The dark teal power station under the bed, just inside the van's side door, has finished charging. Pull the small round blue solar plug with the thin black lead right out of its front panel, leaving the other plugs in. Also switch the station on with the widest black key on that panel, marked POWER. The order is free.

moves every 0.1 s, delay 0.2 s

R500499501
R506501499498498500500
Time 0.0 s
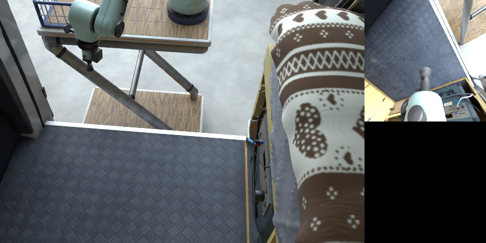C552 R423706461487599496541509591040e478597517

R517505496495496499500
R531509492491493498500
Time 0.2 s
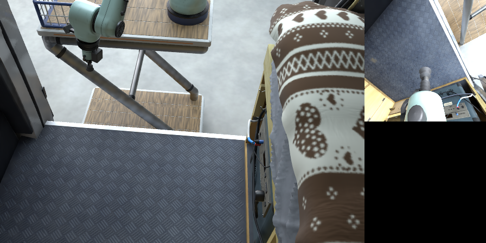C552 R424706461487599495541510591040e478597517

R541512489488490498500
R547514488487488499500
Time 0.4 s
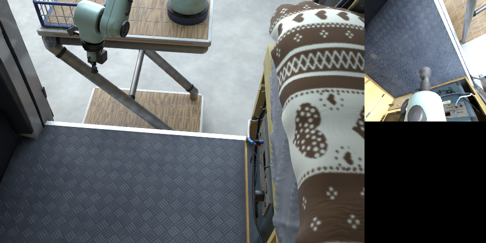C552 R429708460489599490537514592040e479597518

R549514487486487499500
R549514487486488498500
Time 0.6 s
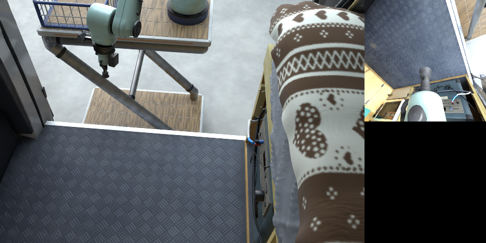C552 R438711457491598480530522593040e481595519

R548514488487488499500
R548513488487487500500
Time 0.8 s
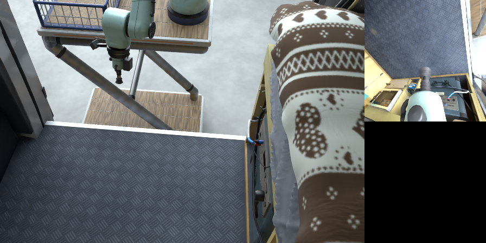C552 R449714454494595469521531593040e483595520

R548513487487486500500
R548513488488486500500
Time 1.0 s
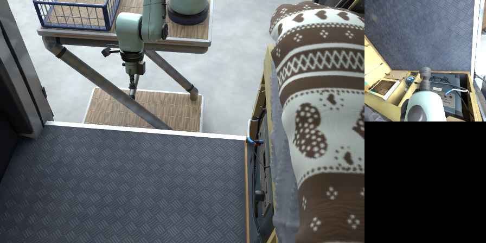C552 R460718451498592460512540591040e483595519

R549514489488486500500
R549513489488486500500
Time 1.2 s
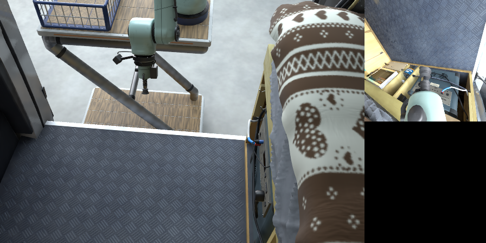C552 R471721448503587451503549587040e484596518

R549513489488486500500e505513480
R550513490489485501500e507515478
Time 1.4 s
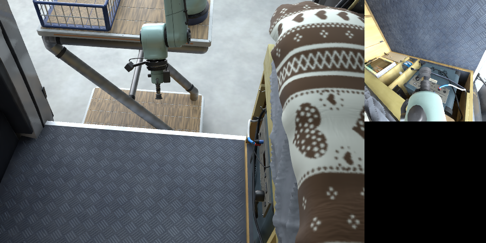C552 R482724445508583444494556583040e485598514

R549513491490485501500e510517477
R549513491490485501500e512518477
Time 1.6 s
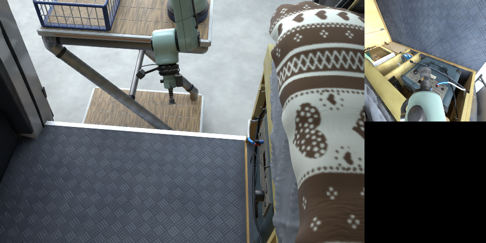C552 R493727443514578439485563576040e487601510

R549513492490485501500e514519477
R549513492490484501500e515520478
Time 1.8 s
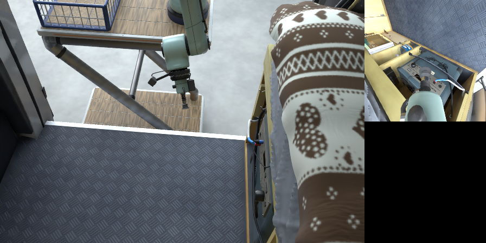C552 R504730441521573435476568569040e489604505

R550513493491484501500e515521478
R550512494492484501500e516521480
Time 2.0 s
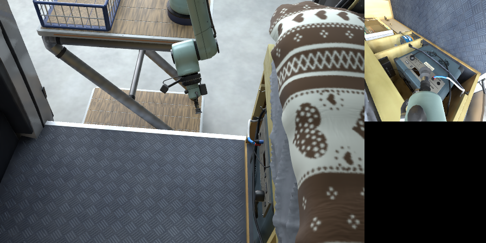C552 R515733439528569433467573561040e492608500

R550512494492484501500e517521481
R549513495493483501500e517522482
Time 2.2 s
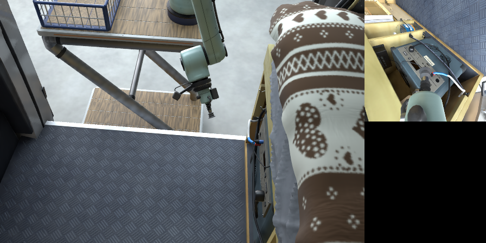C552 R526736437535565432460576551040e496613495

R549513496493483501500e517522484
R542511497495485501500e514519487
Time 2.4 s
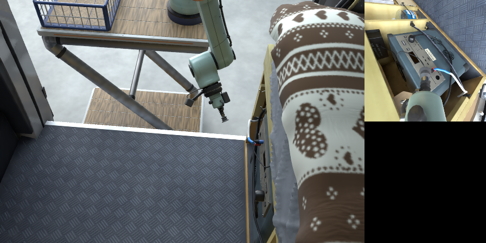C552 R537739436543561434453578541040e500617491

R531507499497489501500e510514491
R518503500498494500500e506508495
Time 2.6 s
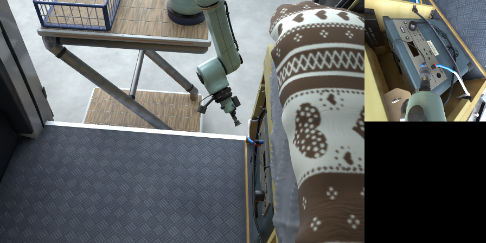C552 R548743435551558437448579531040e504622487

R507501501499497500500
R502500500
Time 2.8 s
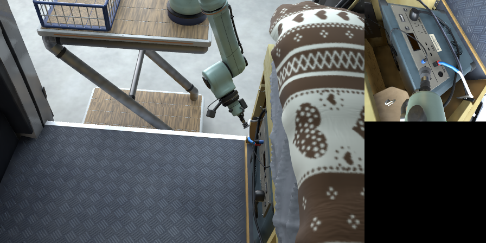C552 R554744434555558439445580526040e506625485

hold
hold
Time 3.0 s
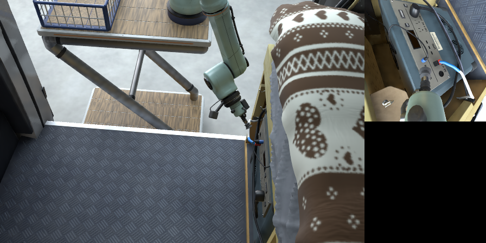C552 R555744434556557440445580525040e507626485

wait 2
R499498501
R498497502
hold
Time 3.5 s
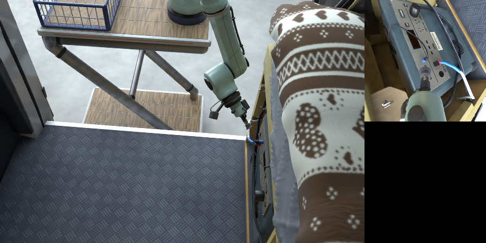C552 R556745434556557440445580525040e507626485

hold
R502500500
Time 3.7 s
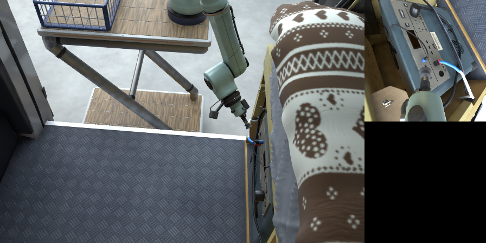C552 R555744434556557440445580525040e507626485

R514507493
R526513486
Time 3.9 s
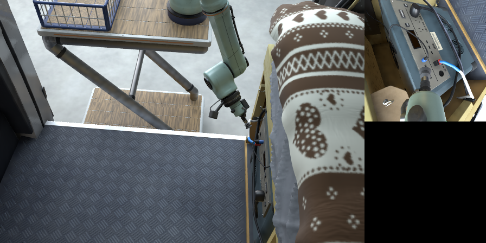C552 R555744434556557440445580525040e507626485

R522513487
R511508491
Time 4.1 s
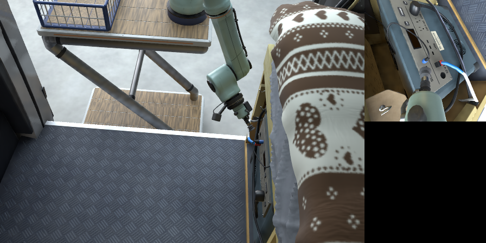C552 R560747432556557440445580525040e509627484

R503506493
R499506494
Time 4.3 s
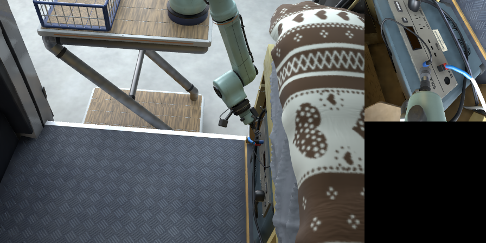C552 R564749429556557440445580525040e514631482

R498506494e495509494
R497506494
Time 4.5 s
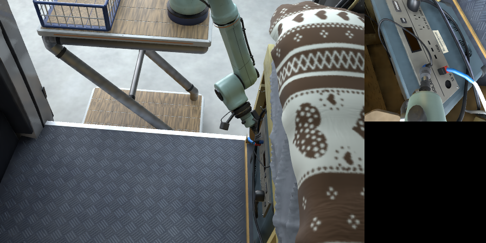C552 R564751428556557440445580525040e515633481

R497504495
R497503496
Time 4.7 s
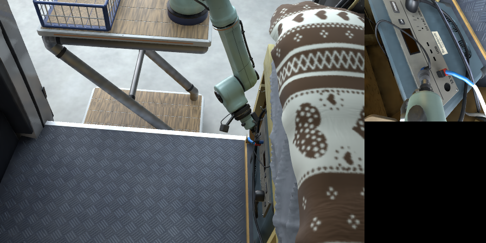C552 R564752427556558440445580525040e514635480

R495504496
R492505496
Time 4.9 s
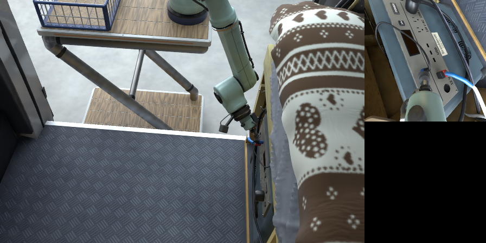C552 R564752426556557440445580525040e513636480

R488504497
R487499501
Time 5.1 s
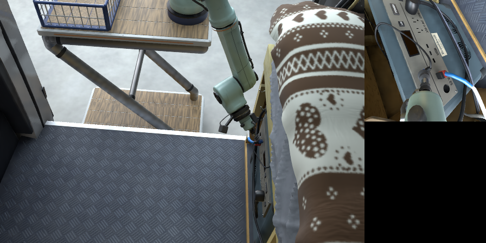C552 R563753425555558440445579525040e513636480

R481494500499499499500
R477490496500498499500
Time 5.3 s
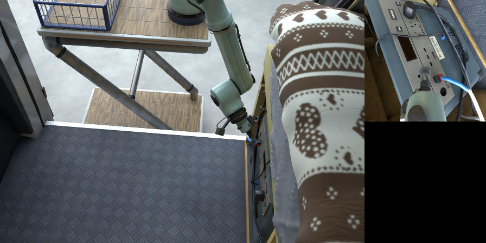C552 R560754425556558440445580525040e511637479

R476485481501497500500e469495502
R481482466501497500500e468500501
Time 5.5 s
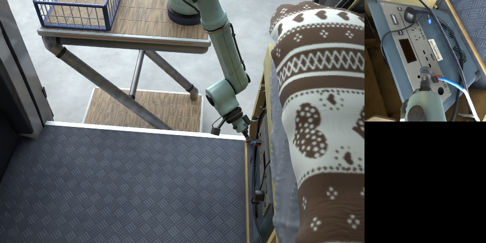C552 R556753424556557440445580524040e508636479

R490484455500497499500
R500488452500497499500
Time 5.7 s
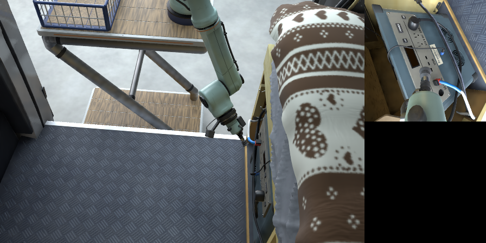C552 R551750419558558442444580524040e502635479

R506493451500497500500
R509496452500498500500
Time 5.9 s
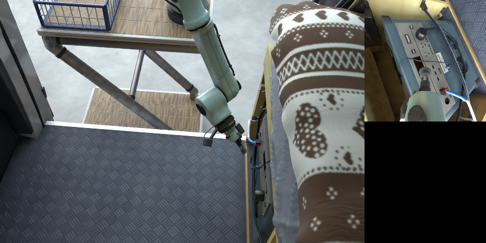C552 R550747408560557444444580523040e496636479

R508499461500499499500
R505500473500499499500
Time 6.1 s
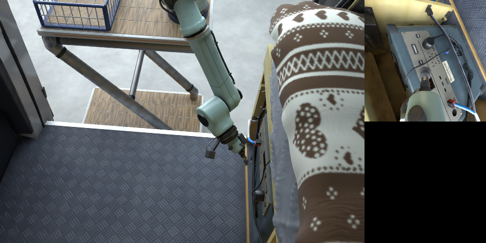C552 R552746397561558445444580522040e493641477

R502500487
R501499497
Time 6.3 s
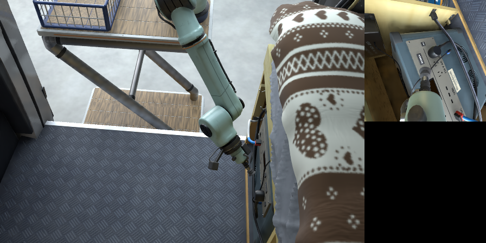C552 R554746389561558446444580522040e492648474

hold
hold
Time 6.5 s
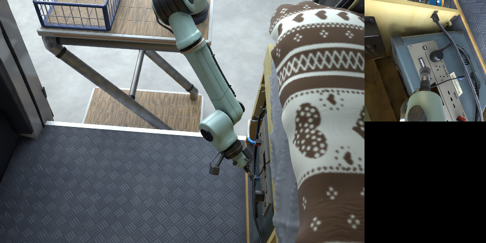C552 R554746387562558446444580522040e490651473

hold
hold
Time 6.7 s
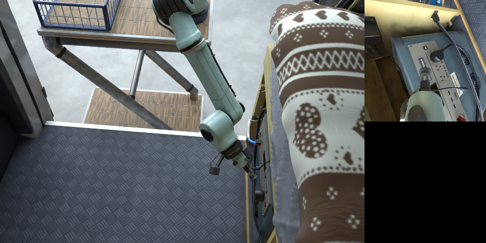C552 R554746387562557446444580521040e490651473

hold
hold
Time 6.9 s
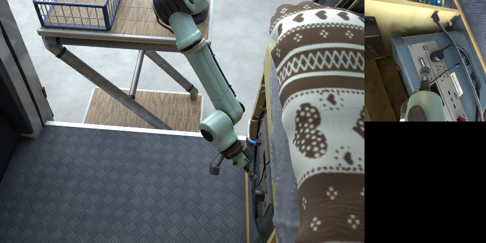C552 R554746387562557446444580521040e490651473

hold
hold
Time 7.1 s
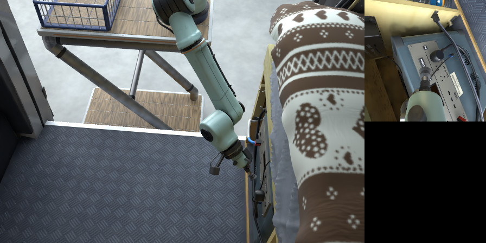C552 R554746387562557446444580521040e490651473

hold
hold
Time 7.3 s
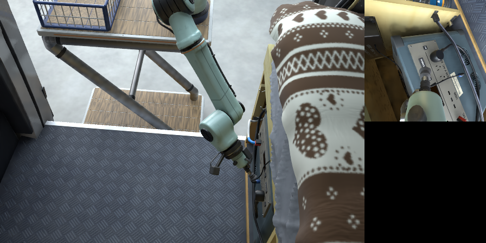C552 R554746387562557446444580521040e490651473

hold
hold
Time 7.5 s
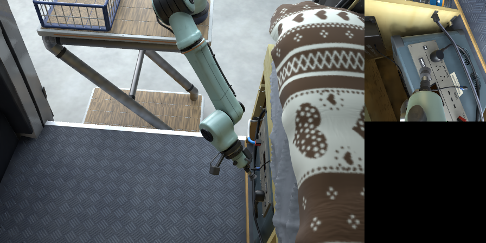C552 R554746387562557446444580521040e490651473

hold
hold
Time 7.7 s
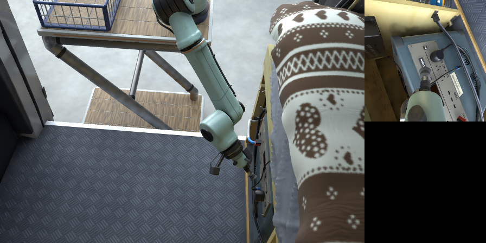C552 R554746387562557446444580521040e490651473

hold
hold
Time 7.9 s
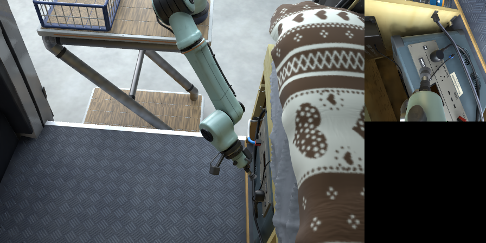C552 R554746387562557446444580521040e490651473

hold
hold
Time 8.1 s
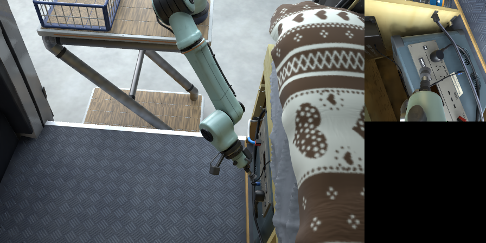C552 R554746387562557446444580521040e490651473

hold
hold
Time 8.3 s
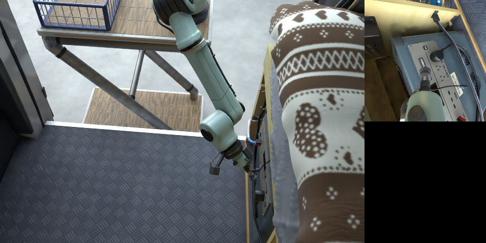C552 R554746387562557446444580521040e490651473

hold
hold
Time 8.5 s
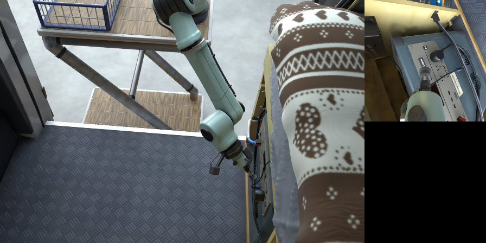C552 R554746387562557446444580521040e490651473

hold
hold
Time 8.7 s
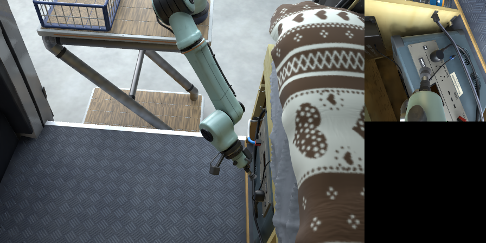C552 R554746387562557446444580521040e490651473

hold
hold
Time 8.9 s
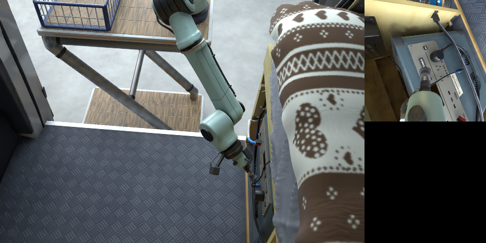C552 R554746387562557446444580521040e490651473

hold
hold
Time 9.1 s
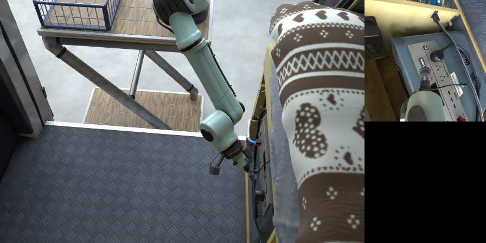C552 R554746387562557446444580521040e490651473

hold
hold
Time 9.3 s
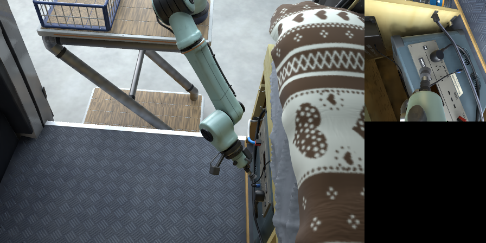C552 R554746387562557446444580521040e490651473

hold
hold
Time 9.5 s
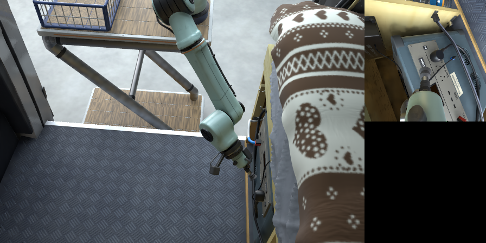C552 R554746387562557446444580521040e490651473

hold
hold
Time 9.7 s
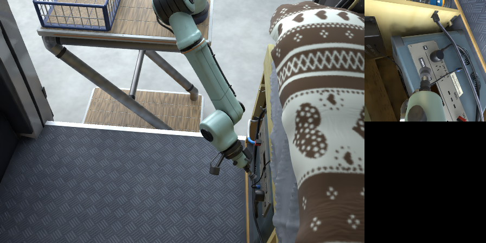C552 R554746387562557446444580521040e490651473

hold
hold
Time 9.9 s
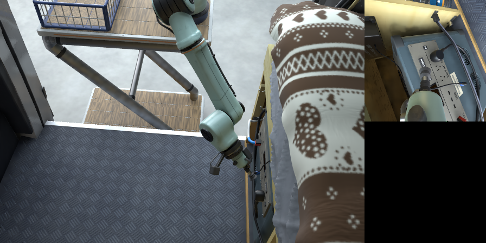C552 R554746387562557446444580521040e490651473

hold
hold
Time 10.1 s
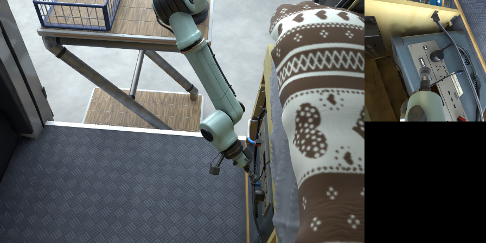C552 R554746387562557446444580521040e490651473

R506505496
R512511490
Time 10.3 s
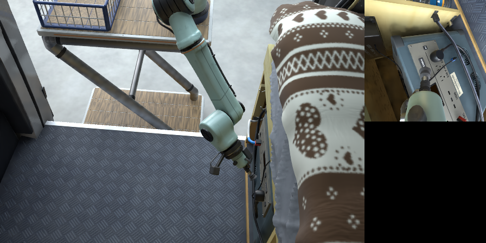C552 R554746387562557446444580521040e490651473

R514513488
R512512488
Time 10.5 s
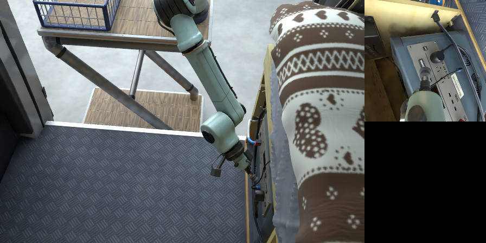C552 R557748385562557446444580521040e491653473

R512509492
R511504496
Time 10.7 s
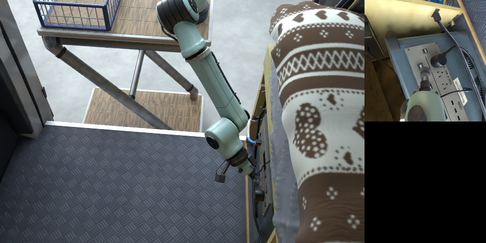C552 R559751382562557446444580521040e494657471

R508501498
R506500498
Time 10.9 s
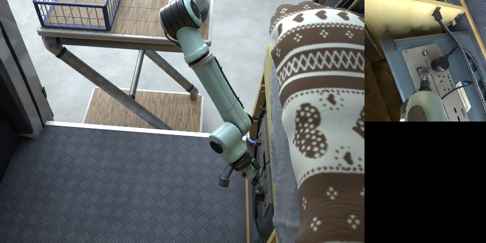C552 R562753381562557446444580521040e496661470

hold
R500498502
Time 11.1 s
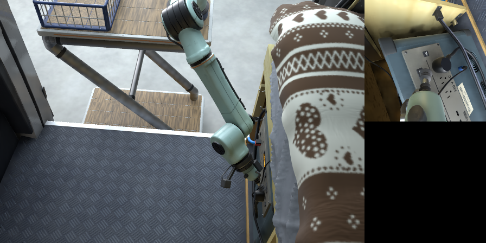C552 R563754380562557446444580521040e497662470

R492496506e490496502
R483493511e483489503
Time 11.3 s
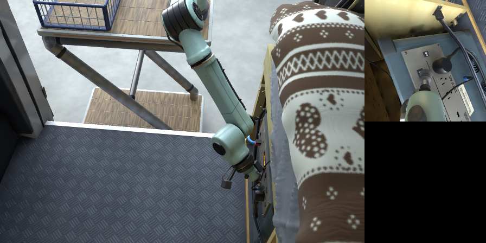C552 R563754380562557446444580521040e498663470

R473491518e479480507
R466489525
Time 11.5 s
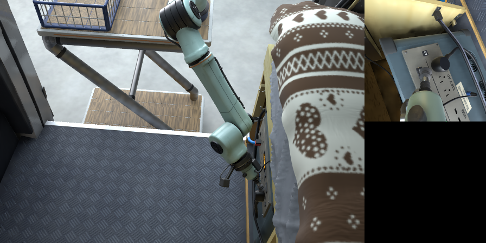C552 R561753381562557446444580521040e496662470

R465491530
R468494534
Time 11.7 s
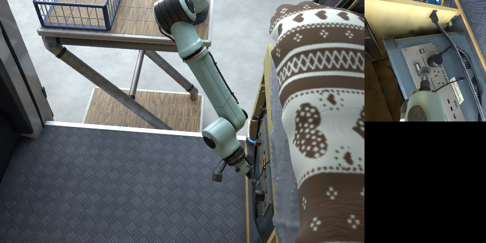C552 R555751386562557446444580521040e492658471

R472496536
R474497537
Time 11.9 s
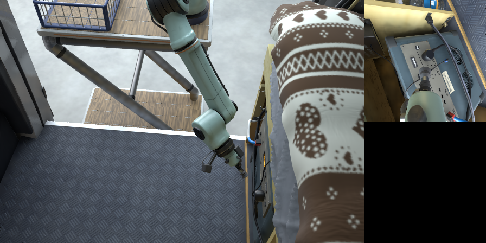C552 R547750392562557446444580521040e487651474

R480498531
R487499523e488491507
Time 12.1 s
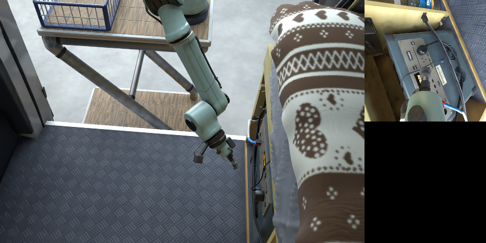C552 R541749400562557446444580521040e483646476

R493499512e492497503
hold
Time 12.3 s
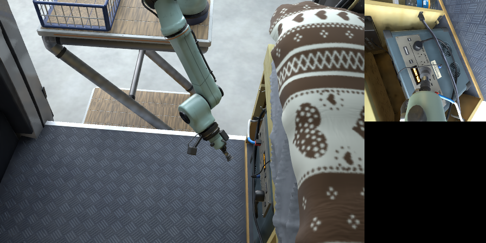C552 R537749406562557446444580521040e481642479

hold
hold
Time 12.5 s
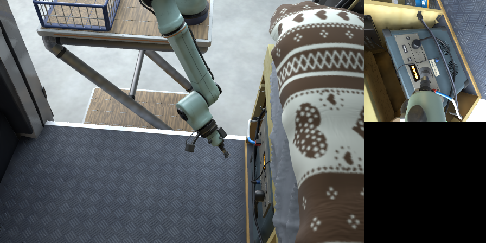C552 R536749408562557446444580521040e479641480

hold
hold
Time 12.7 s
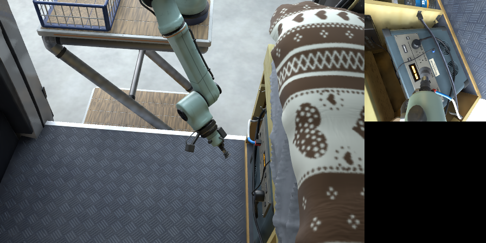C552 R536749408562557446444580521040e479641480

hold
hold
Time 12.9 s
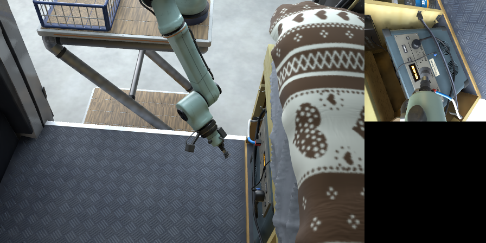C552 R536749408562557446444580521040e479641479

hold
hold
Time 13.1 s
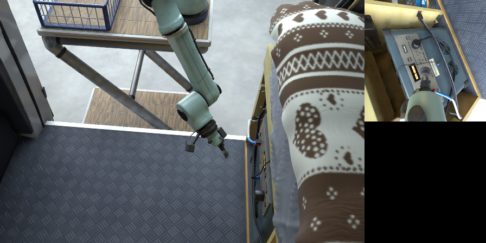C552 R536749408562557446444580521040e479641480

hold
hold
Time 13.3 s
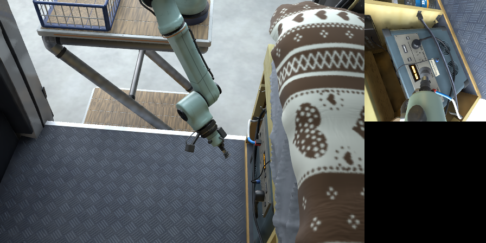C552 R536749408562557446444580521040e479641480

hold
hold
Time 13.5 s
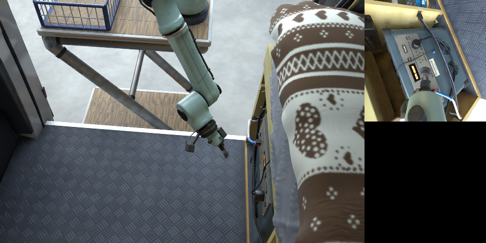C552 R536749408562557446444580521040e479641480

hold
hold
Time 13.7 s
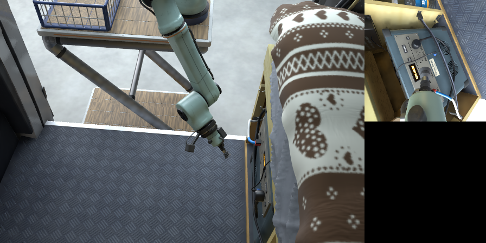C552 R536749408562557446444580521040e479641479

hold
hold
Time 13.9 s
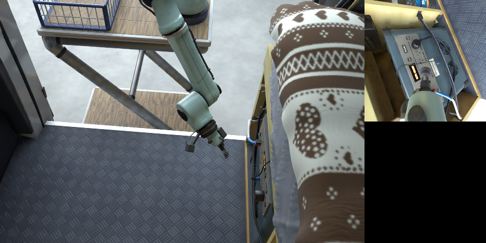C552 R536749408562557446444580521040e479641479

hold
hold
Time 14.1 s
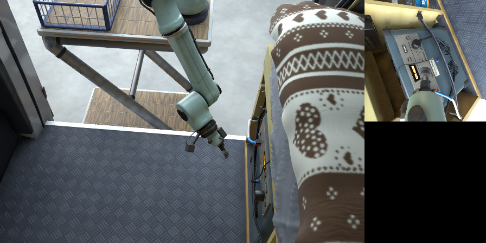C552 R536749408562557446444580521040e479641479

hold
hold
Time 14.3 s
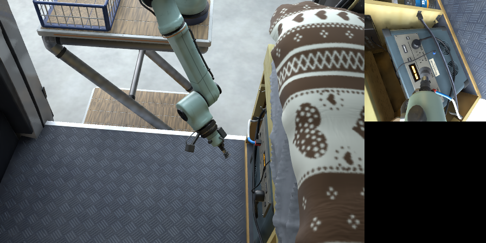C552 R536749408562557446444580521040e479641479

hold
hold
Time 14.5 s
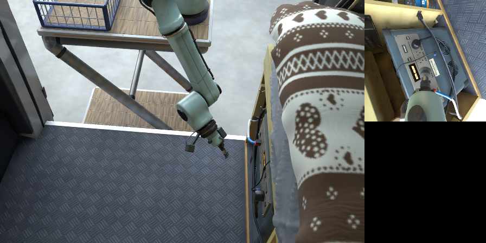C552 R536749408562557446444580521040e479641479

hold
hold
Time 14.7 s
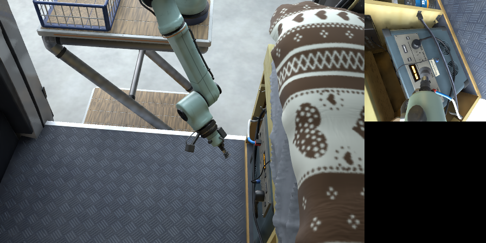C552 R536749408562557446444580521040e479641479

hold
hold
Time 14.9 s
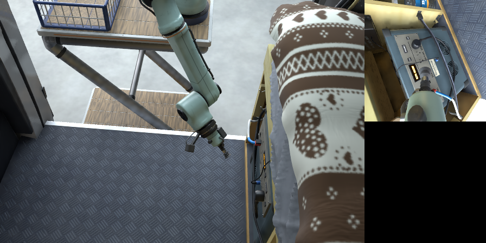C552 R536749408562557446444580521040e479641479

hold
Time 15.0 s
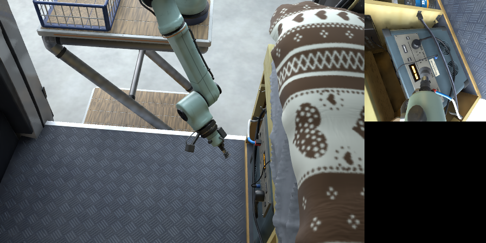C552 R536749408562557446444580521040e479641479

hold
hold
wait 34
done
